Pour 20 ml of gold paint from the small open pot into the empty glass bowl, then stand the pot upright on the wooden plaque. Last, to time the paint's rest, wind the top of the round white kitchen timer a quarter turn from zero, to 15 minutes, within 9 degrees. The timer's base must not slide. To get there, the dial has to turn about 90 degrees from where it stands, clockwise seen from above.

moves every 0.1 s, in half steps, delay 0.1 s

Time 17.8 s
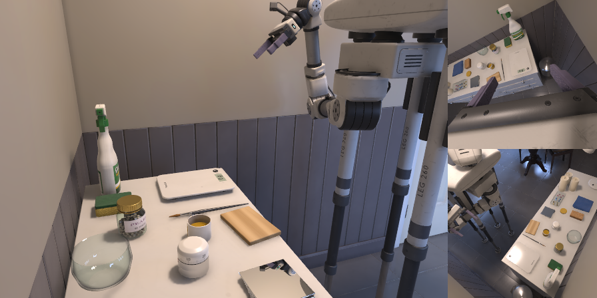C519 R532512525431565470474516595110e592561553

hold
R492502491e507498500
R481506477500502500500e522492501
R464514457502504499500e520488502
R446520440503506501500e515482502
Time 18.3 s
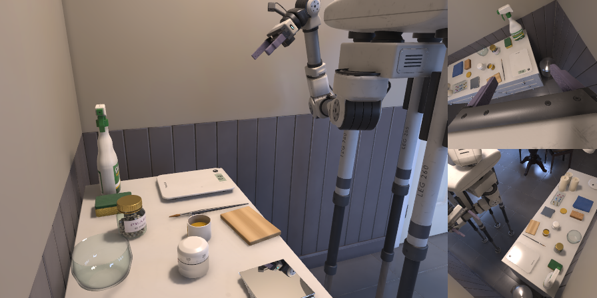C519 R529513522430565470475516595110e594560553

R433524426503508501500e499474503
R428526420503508501470e473470503
R430528414503508501500e454470503
R429530412503508501500e444468502
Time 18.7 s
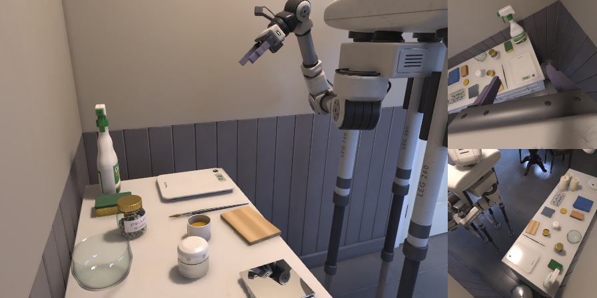C519 R515518507429566476480514597089e594555554

R431532413503510501500e438464499
R433536412503510501500e436460500
R437538410503508501500e437454494
R441542410504508500500e426450487
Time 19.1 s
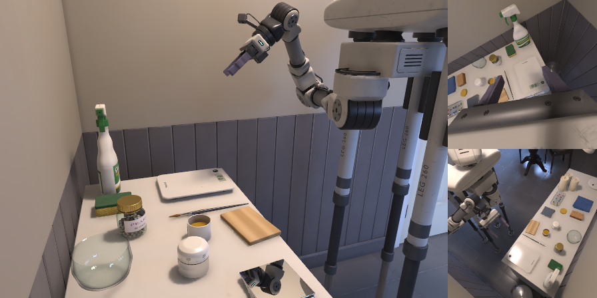C519 R501525489428567482487512598080e582548554

R445544409506510501500e421448483
R451548406504510502500e416448475
R456552407503510501500e414448469
R462554406503510501500
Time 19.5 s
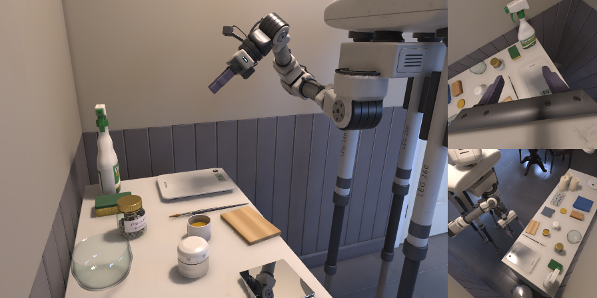C519 R490535470427568489493509599080e567537551

R468558407503510501500
R477564406503510501500
R485568408504510500500
R493570410504510500500
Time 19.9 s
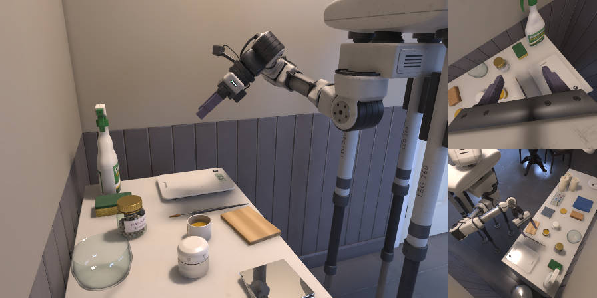C519 R484547451427568496501507600080e547527541

R502574414503508501500
R512578417503508501500
R519580422503508501500
R529580425504508500500e420494394
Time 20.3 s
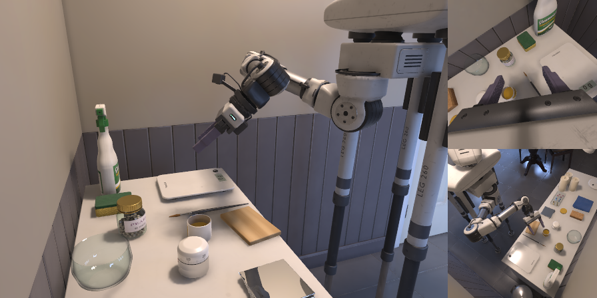C519 R484563433427568503507504600080e527522524

R536582430504508500500
R543584433503508501500e432510384
R544582439502508499500e447496382
R545576444502508499500e455502387
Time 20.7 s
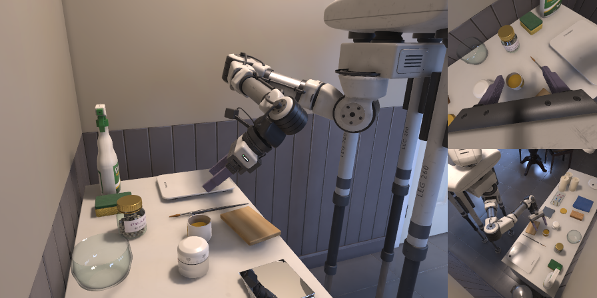C519 R492580419427568509513501599080e511523502

R538560455502506499500e469506401
R529546468e484496425
R515524483e497484457
R507508493e501490483
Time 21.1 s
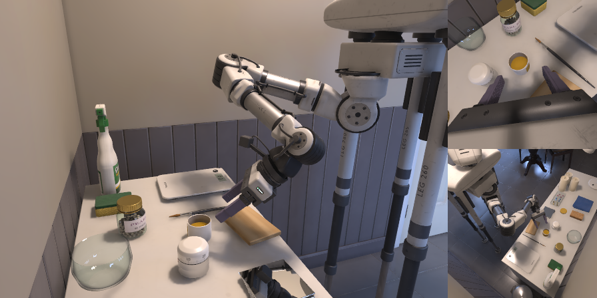C519 R499592410428568512516500599080e505522481

R502502499
hold
R498500501500502500492
R493504500
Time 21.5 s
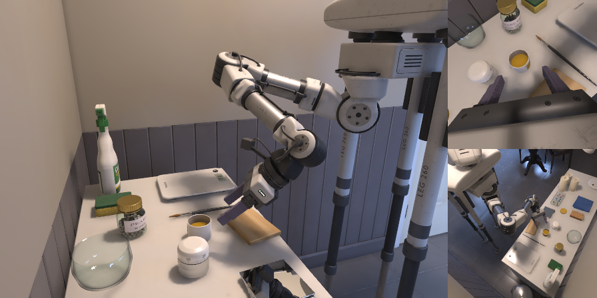C519 R499593410428568512516500599080e505521479

R481514500
R465526501
R452536502
R449542501
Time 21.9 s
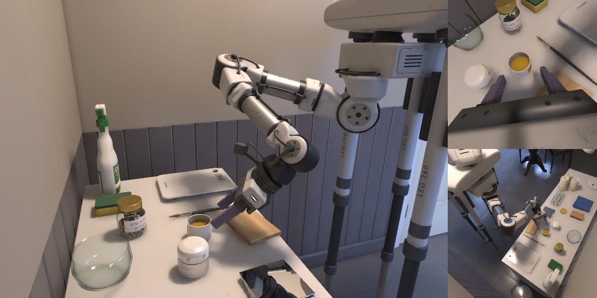C519 R494596410428568513517500598072e504523480

R452542502
R460536504
R468526506
R482516504
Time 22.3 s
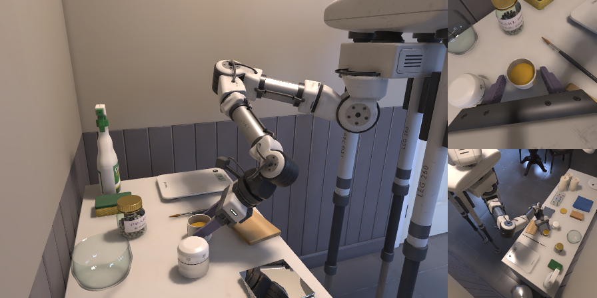C519 R485604411428568513517500598072e504527482

R494508501
hold
R500500500500498500479
hold
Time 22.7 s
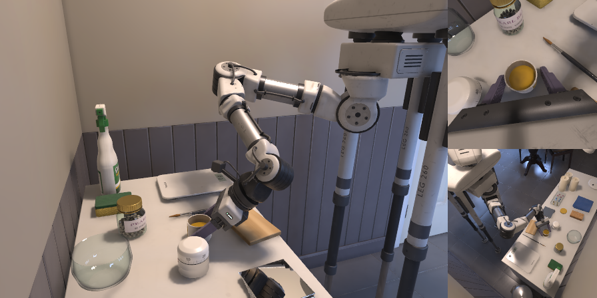C519 R483606411428568513517500599072e503528483

R500498500500500500500
hold
hold
R500500500
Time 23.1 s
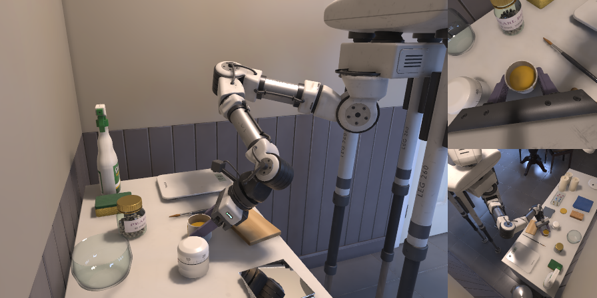C519 R483606411428568512517500599055e504528483

R500500500500500500495
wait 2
R497480495
R492458491
R484430486e512454504
R477412479499500498500e516446507
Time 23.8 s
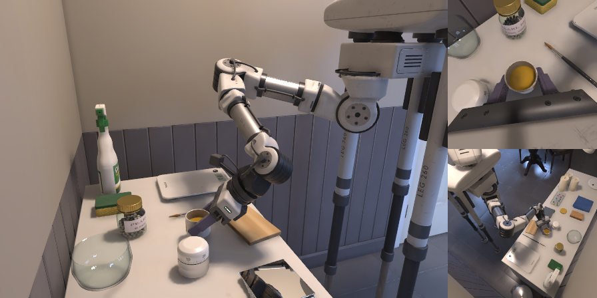C519 R482600410428568512517500599055e504526483

R464410461496498493500
R450424446491498489500
R435450430487496487500
R427474421484494482500
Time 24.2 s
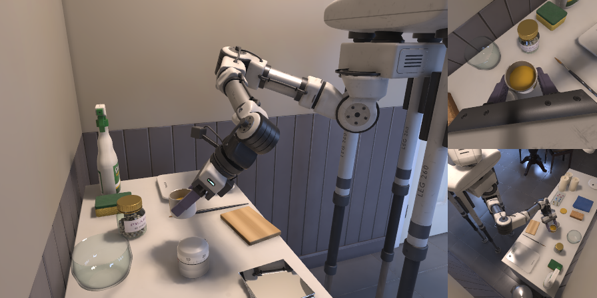C519 R473583401432573509516503599055e507518483

R424490416482494478500e484530467
R425498417481494477500e484534463
R430502421478494476500e484540460
R437506429477496474500e486544462
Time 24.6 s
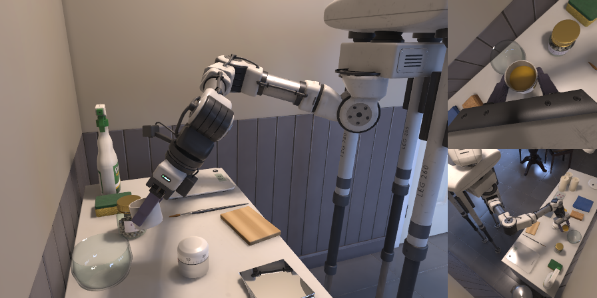C519 R458581385444583496514513598055e504523477

R447508441477498474500
R458508451480498475500
R471506464483498480500
R481504477489500486500
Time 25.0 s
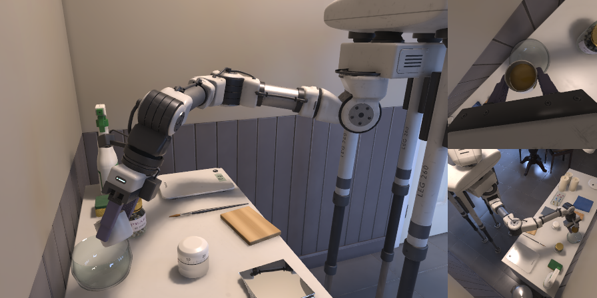C519 R447582373460590482516526595055e501532469

R493502488493500493500
hold
hold
hold
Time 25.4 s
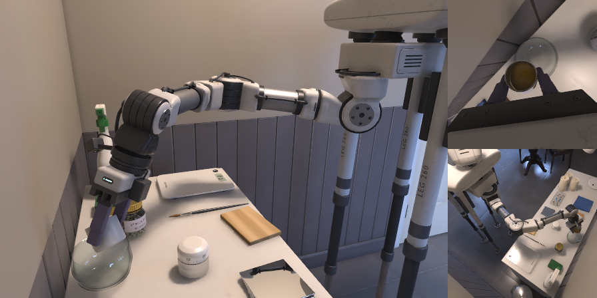C519 R446583371465591478517529594055e500535467

hold
hold
hold
hold
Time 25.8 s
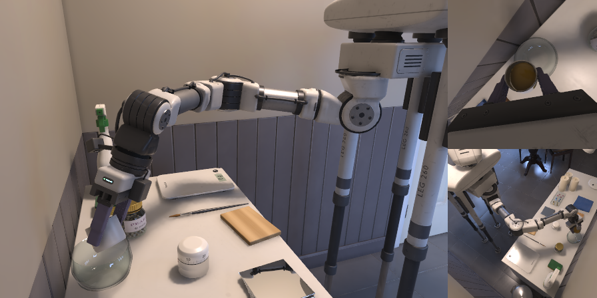C519 R446583371465591478517529594055e500535467

hold
hold
hold
R500500500497500495500
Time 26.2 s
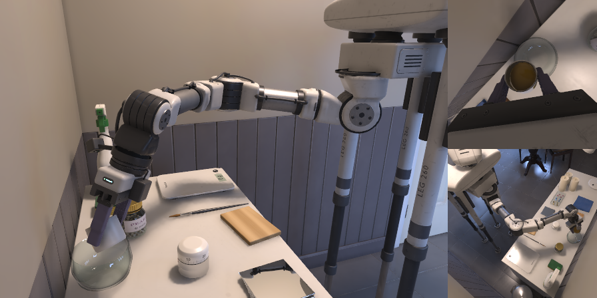C519 R446583371465591478517529594055e500535467

R500498500493500488500
R500498500488500484500
R502498499486500481500
R502498499486500481500
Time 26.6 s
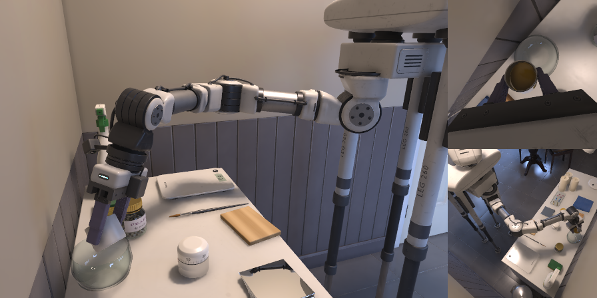C519 R446583371472592473519533592055e500537468

R502498499486500481500
R500498500487500482500e500514507
R500500500487500482500
R500500500486500481500
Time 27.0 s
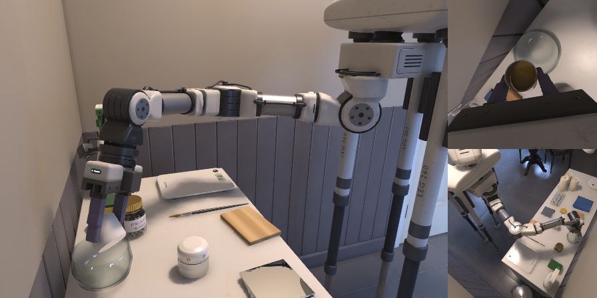C519 R446583371485592463524539589055e500541469

R500500500486500481500
R500502500486500481500
R500500500487500482500
R500500500489500486500
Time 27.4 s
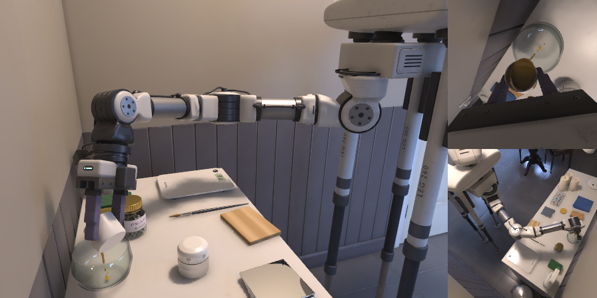C519 R446583371497589454530545584055e500545470

R500498500491500489500
R500500500494500494500
hold
hold
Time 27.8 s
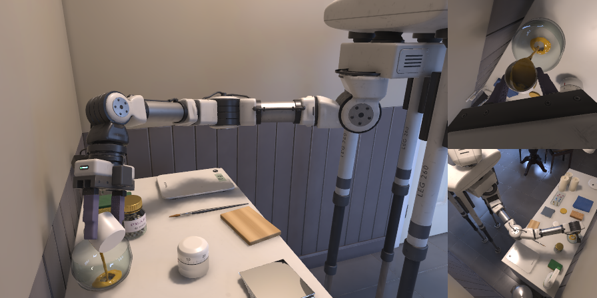C519 R446583371503586449533548582055e500549470

hold
hold
hold
hold
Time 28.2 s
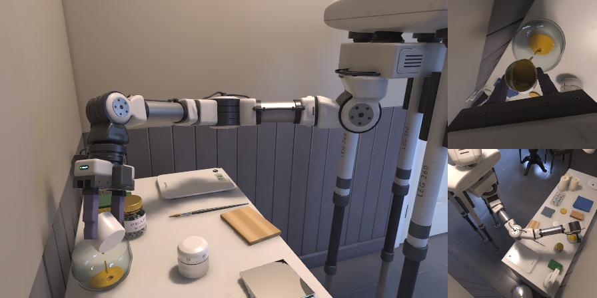C519 R446583371502586449533548582055e500549470

hold
hold
hold
hold
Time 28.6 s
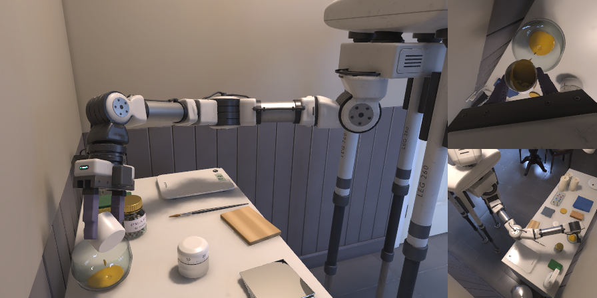C519 R446583371502586449533548582055e500549470

hold
hold
R500500500507500507500
R500500500513500518500
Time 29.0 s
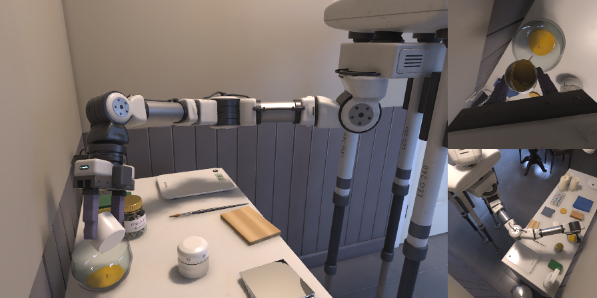C519 R446583371502586449533547582055e500549470

R502500499519500526500e500464504
R501500502522500528500
R500498500524500530500
R501502502524500530500
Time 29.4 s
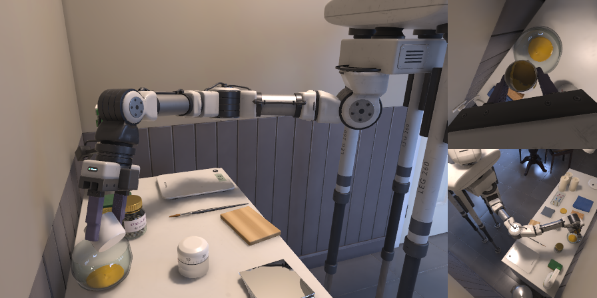C519 R446583371486591462525540588055e500542470

R502500503522500531500
R507498507524500530500e505462492
R510498513524500530500e507458496
R515498517524502530500
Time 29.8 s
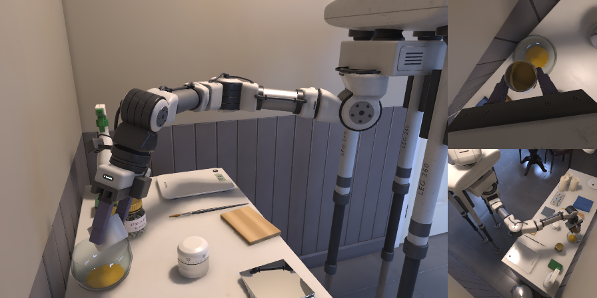C519 R447583372466591477517530594055e500536469

R527498528522504528500
R546504540523508526500
R563510552521512522500
R577512563519516519500e510464520
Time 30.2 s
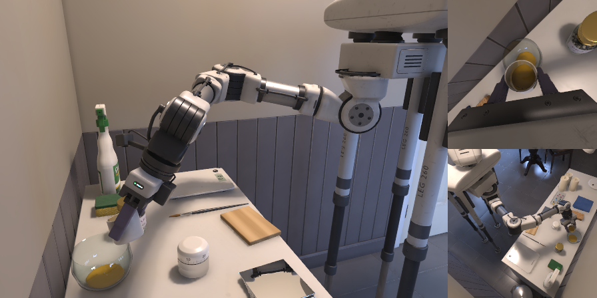C519 R454583378448585494516517597055e502528470

R584514570515520512500e510466520
R587514571513522509500
R587516571511522507500
R587516568511522507500
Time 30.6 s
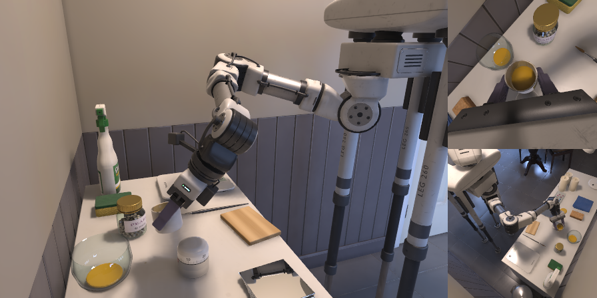C519 R471586392440580509528510596055e504522474

R587514568511522507500e504488502
R588514570511522507500e504486495
R588516570511522507500e502492492
R590516569511522507500e498502485
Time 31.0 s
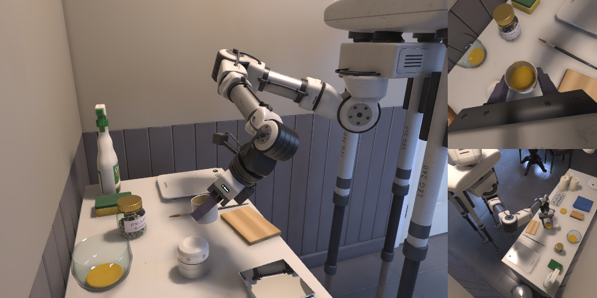C519 R490589406438575524541505591055e505519475

R586518566511520507500e501486476
R583522564510518505500e505476466
R572536554508516505500e499494465
R556550540506510501500e497506462
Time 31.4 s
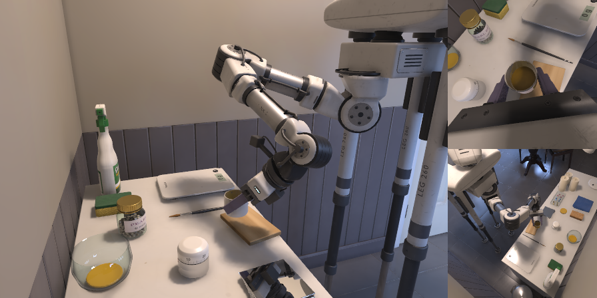C519 R507593419438569537552501585055e505516471

R533552522503506501500e499500461
R514540510e500500469
R504522502
hold
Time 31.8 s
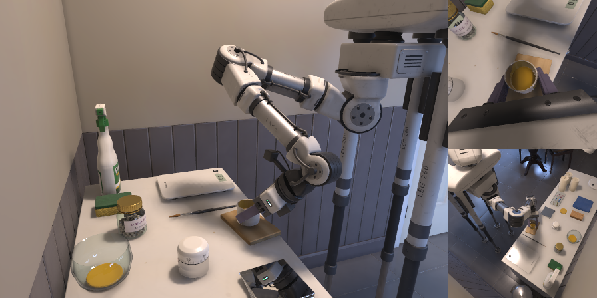C519 R513602423439568541555500583055e505517464

hold
hold
hold
R500502500
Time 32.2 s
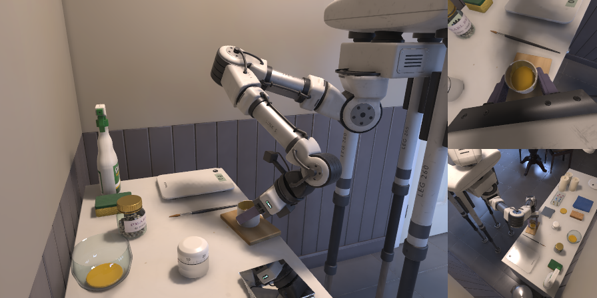C519 R513603423439568541555500583055e504517463

hold
hold
R500500500
hold
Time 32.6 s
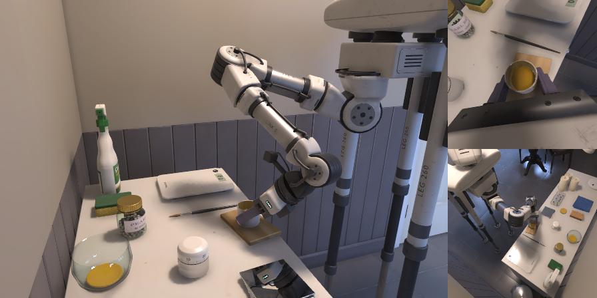C519 R513603423439568541555500583055e504517463

hold
hold
R500500500500500500519
hold
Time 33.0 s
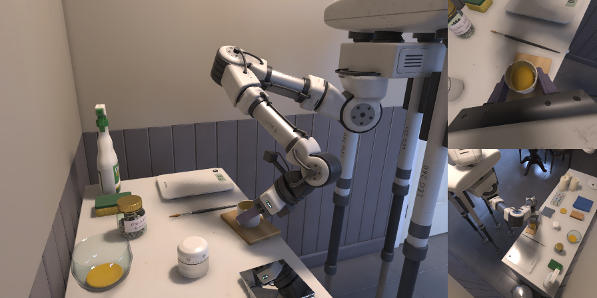C519 R513603423439568541555500583055e504517464

hold
hold
hold
hold
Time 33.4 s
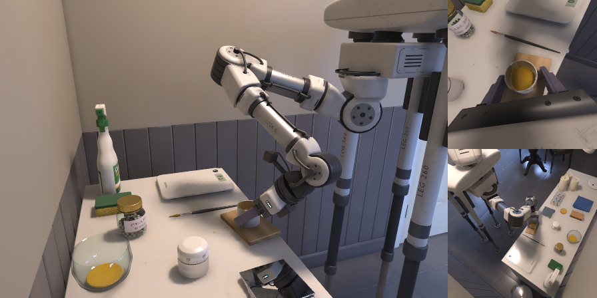C519 R513603423439568541555500583074e504517464

hold
hold
R502482496501496497500
R505462492500490493506
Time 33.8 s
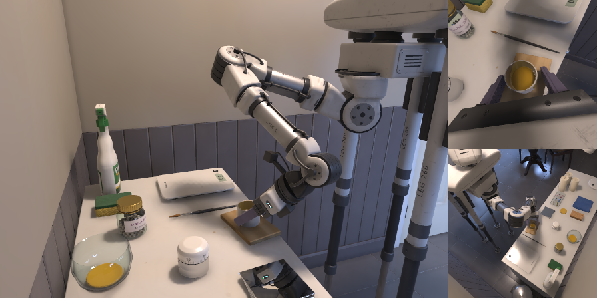C519 R513603423439568541555500583074e504517464

R506440487501484487500
R503432482501478483500
R491448470501472478500
R478472464501470476500
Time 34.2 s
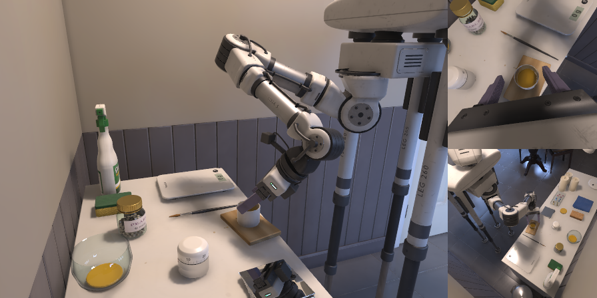C519 R514590420441574533544495590080e508510470

R467490459501470476500e494528544
R465498458501468478500e488544538
R466502460501468478500
R468500461501468478500
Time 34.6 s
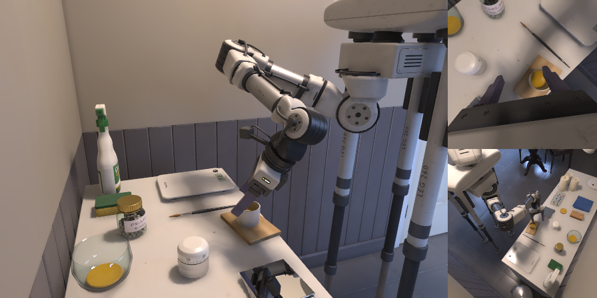C519 R507588412448583521521489597080e507513480

R470500460501470476500
R470500460501468476500
R468500461500468477500
R469498462500468477500
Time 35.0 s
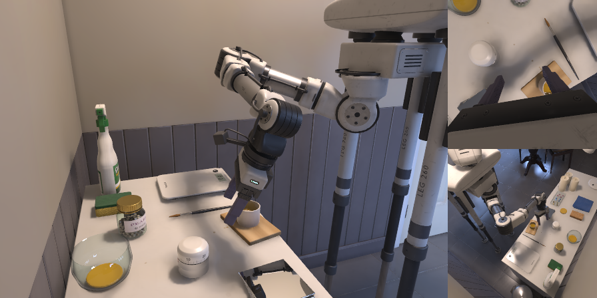C519 R501588404460591511497486599080e506518483

R469500462501468478500
R469500462502468477500
R471500461501470476500
R471498461500470477500
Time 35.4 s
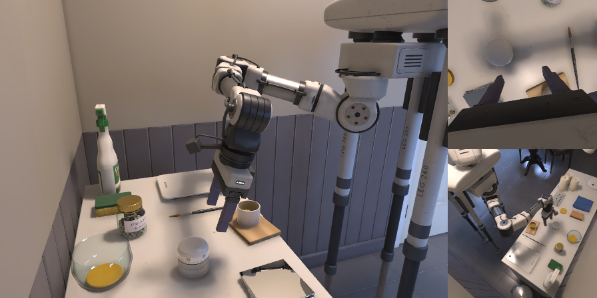C519 R494588396474596504473488596080e505523483

R471498461500468477500e491520478
R469498462501468478500
R471498464501470478500
R473498468500474481500
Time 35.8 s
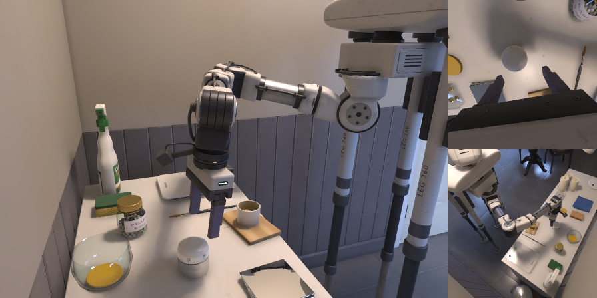C519 R488588388490599500451495587080e503528478

R479498473500480486500
R486498481501486490500
R494498490501492494500
hold
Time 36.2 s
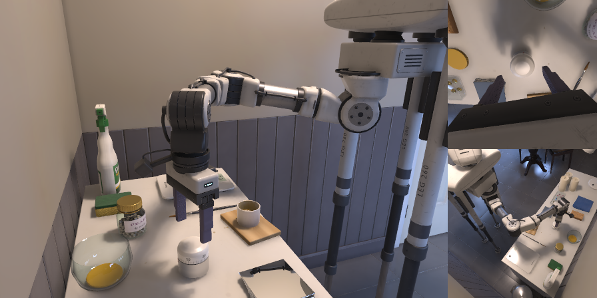C519 R484587383500600500440500580080e501532472

hold
hold
R498514501500500500496
R499530503
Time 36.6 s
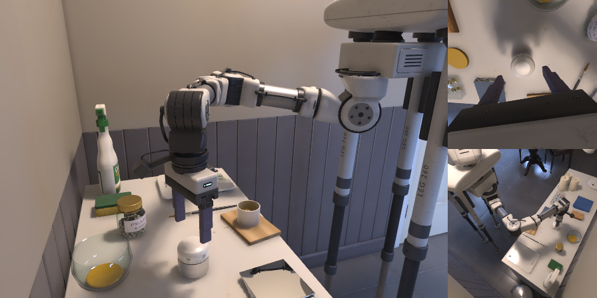C519 R484587383500600500439500580080e501532471

R501546502e499516506
R501550502
R501546502
R501534502
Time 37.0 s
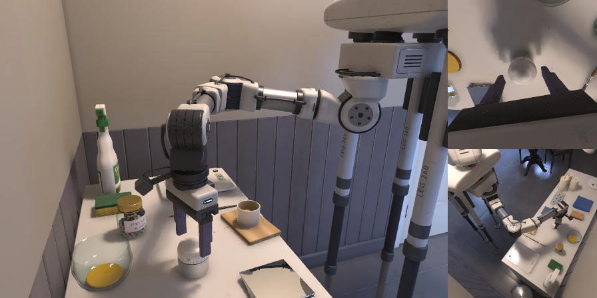C519 R484596384500600500439500579076e501535471

R500518500
hold
hold
R500500500500500500460
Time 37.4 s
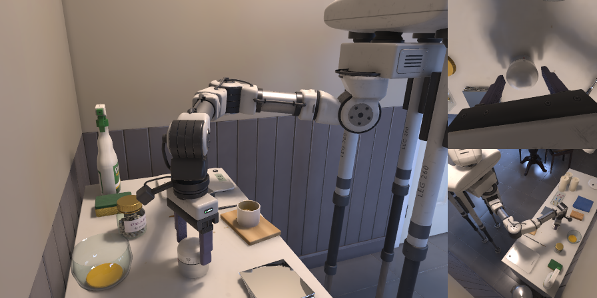C519 R484600384500600500439500580076e500538472

R500500500500500500460
R500500500500500500460
hold
hold
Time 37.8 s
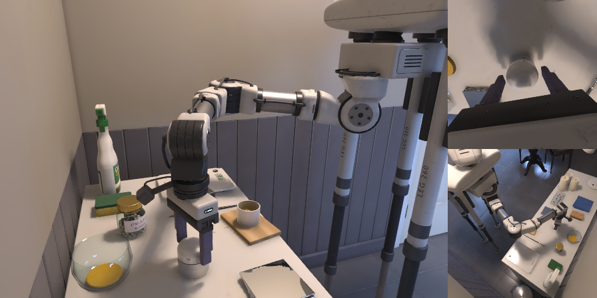C519 R484600384500600500439500579072e500538472

R500500500500500500460
R500500500500500500490
R500500500500500500490
R500500500500500500490
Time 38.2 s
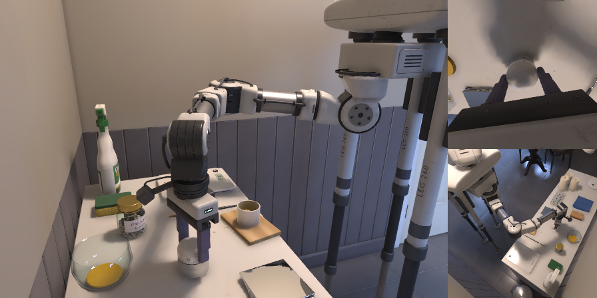C519 R484600384500600500439500579061e500538472

hold
hold
hold
hold
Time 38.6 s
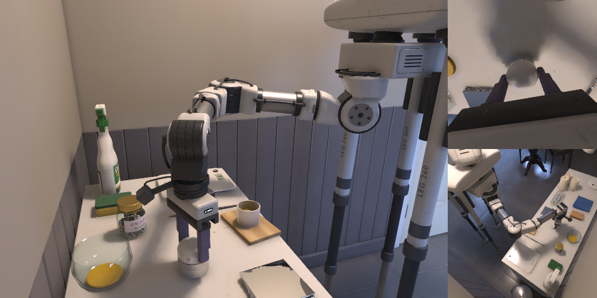C519 R484600384500600500439500579061e500538472

hold
R500508500
R500516500
R500524500
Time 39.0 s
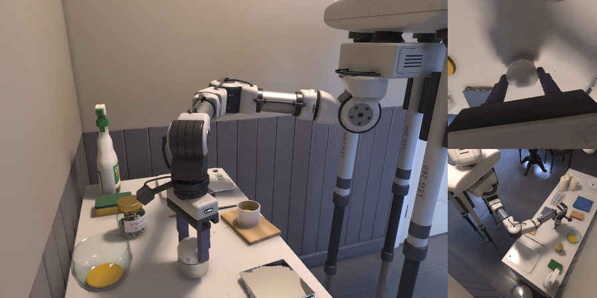C519 R484600384500600500439500579061e500538472

R500528500500504500500
R500530500500524500500
R500530500500546500500e499508498
R500530500500566500500e500500500
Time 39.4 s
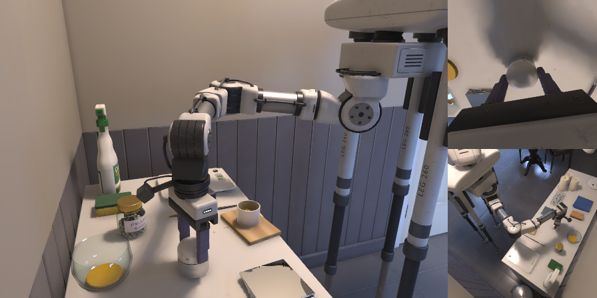C519 R484600384499600500448500586061e500539472

R499530498499578498500e500502500
R499530498499584498500e499510498
R499530498501586497500e499510498
R499530498501586497500e499508498
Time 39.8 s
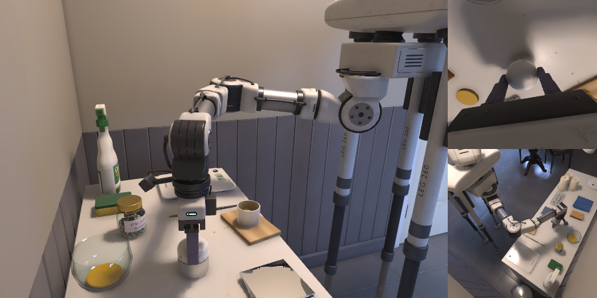C519 R484600384499600500500500600061e500537472

R499530498499586498500e499508498
R499530498500586500500e500504500
R499530498500584500500e500504500
R499528498500572500500
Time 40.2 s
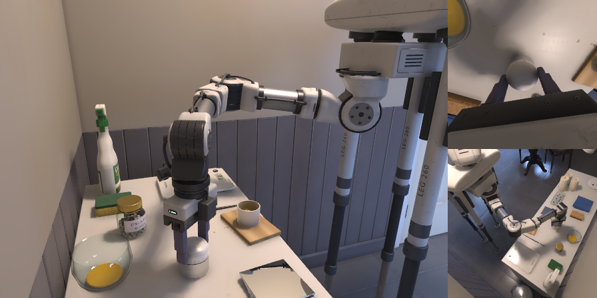C519 R484600383499600500556500583061e501536471

R499528498499556498500
R499528498499534498500
hold
hold
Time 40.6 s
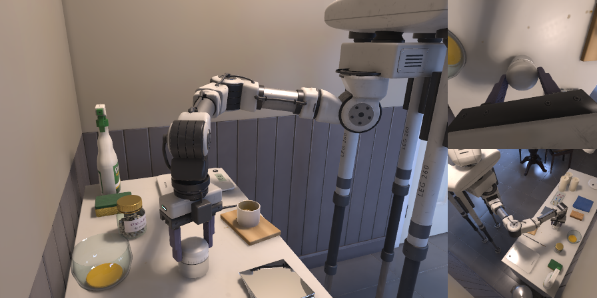C519 R484600383500600500580500559061e501536471

hold
R500516500
R500504500500500500519
R500502500
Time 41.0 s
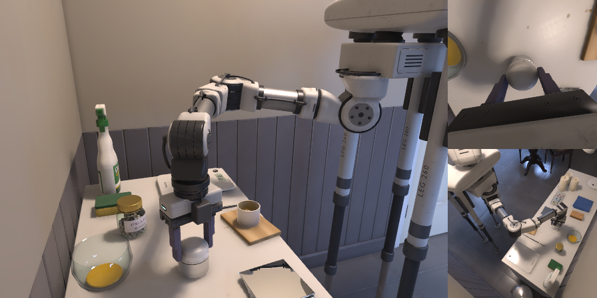C519 R484600383500600500581500559061e501536471

hold
hold
R499500498
hold
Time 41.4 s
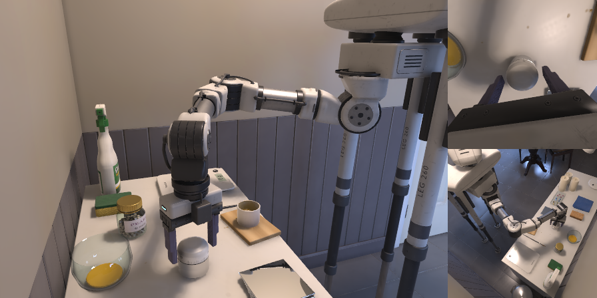C519 R484600383500600500581500559080e501536472

R500496500
R500480500e502484499
R501460502e503472498
R504440507506496506500
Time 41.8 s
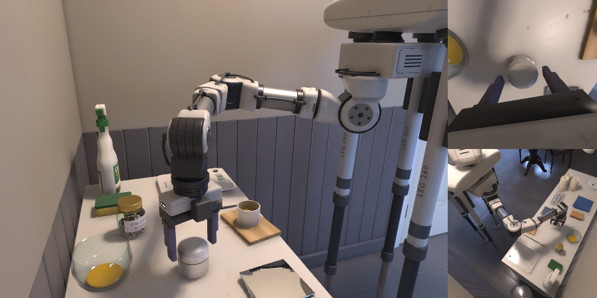C519 R484597383500600500581500559080e501535471

R508432514516492514500
R512438519522488519500
R514450522527486524500
R513458525528486525500e516440476
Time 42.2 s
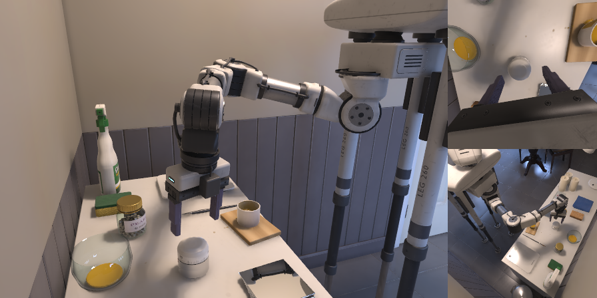C519 R486585386489599511577501564080e502525470

R515460524528486525500e519440474
R514460522527486524500
R513462520525488522500
R510470515519490519500
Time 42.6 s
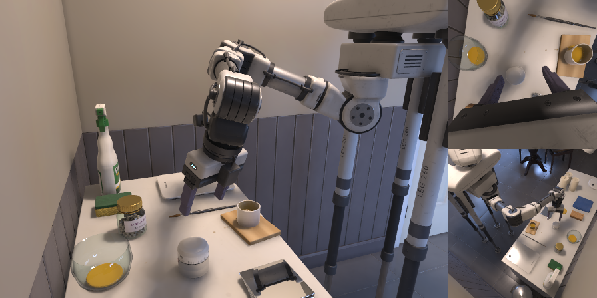C519 R489576391471592527570501572080e506513465

R507480512513494513500
hold
R501498502
R500500500502500499500
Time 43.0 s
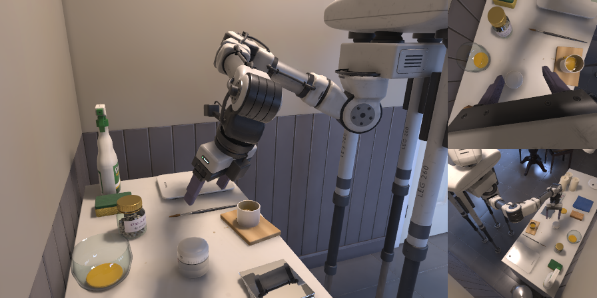C519 R490573393463587533567500574080e508508462

hold
hold
hold
hold
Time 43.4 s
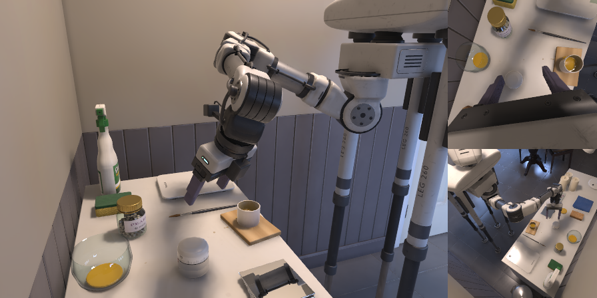C519 R490572393463587534567500574080e508508462

hold
hold
hold
hold
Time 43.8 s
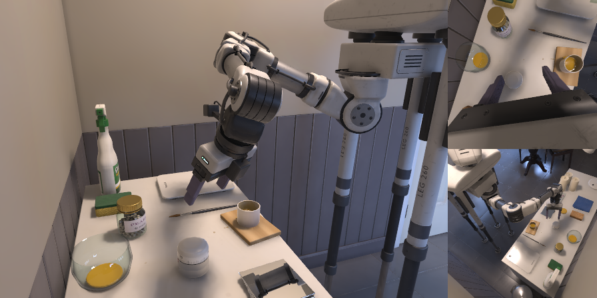C519 R490572393463587534567500574080e508508462

hold
hold
hold
hold
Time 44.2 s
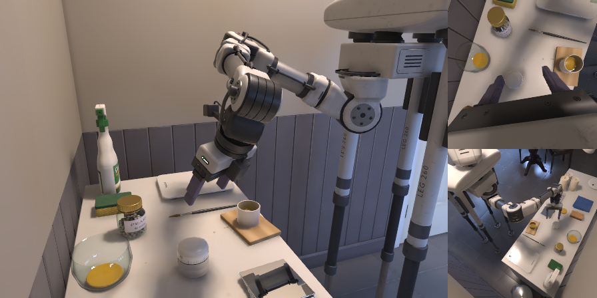C519 R490572393463587534567500574080e508508462

hold
hold
hold
hold
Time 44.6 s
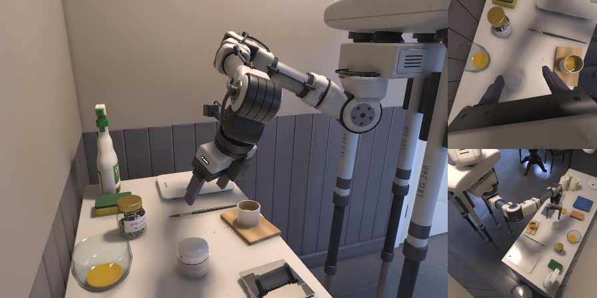C519 R490572393463587534567500574080e508509462

done
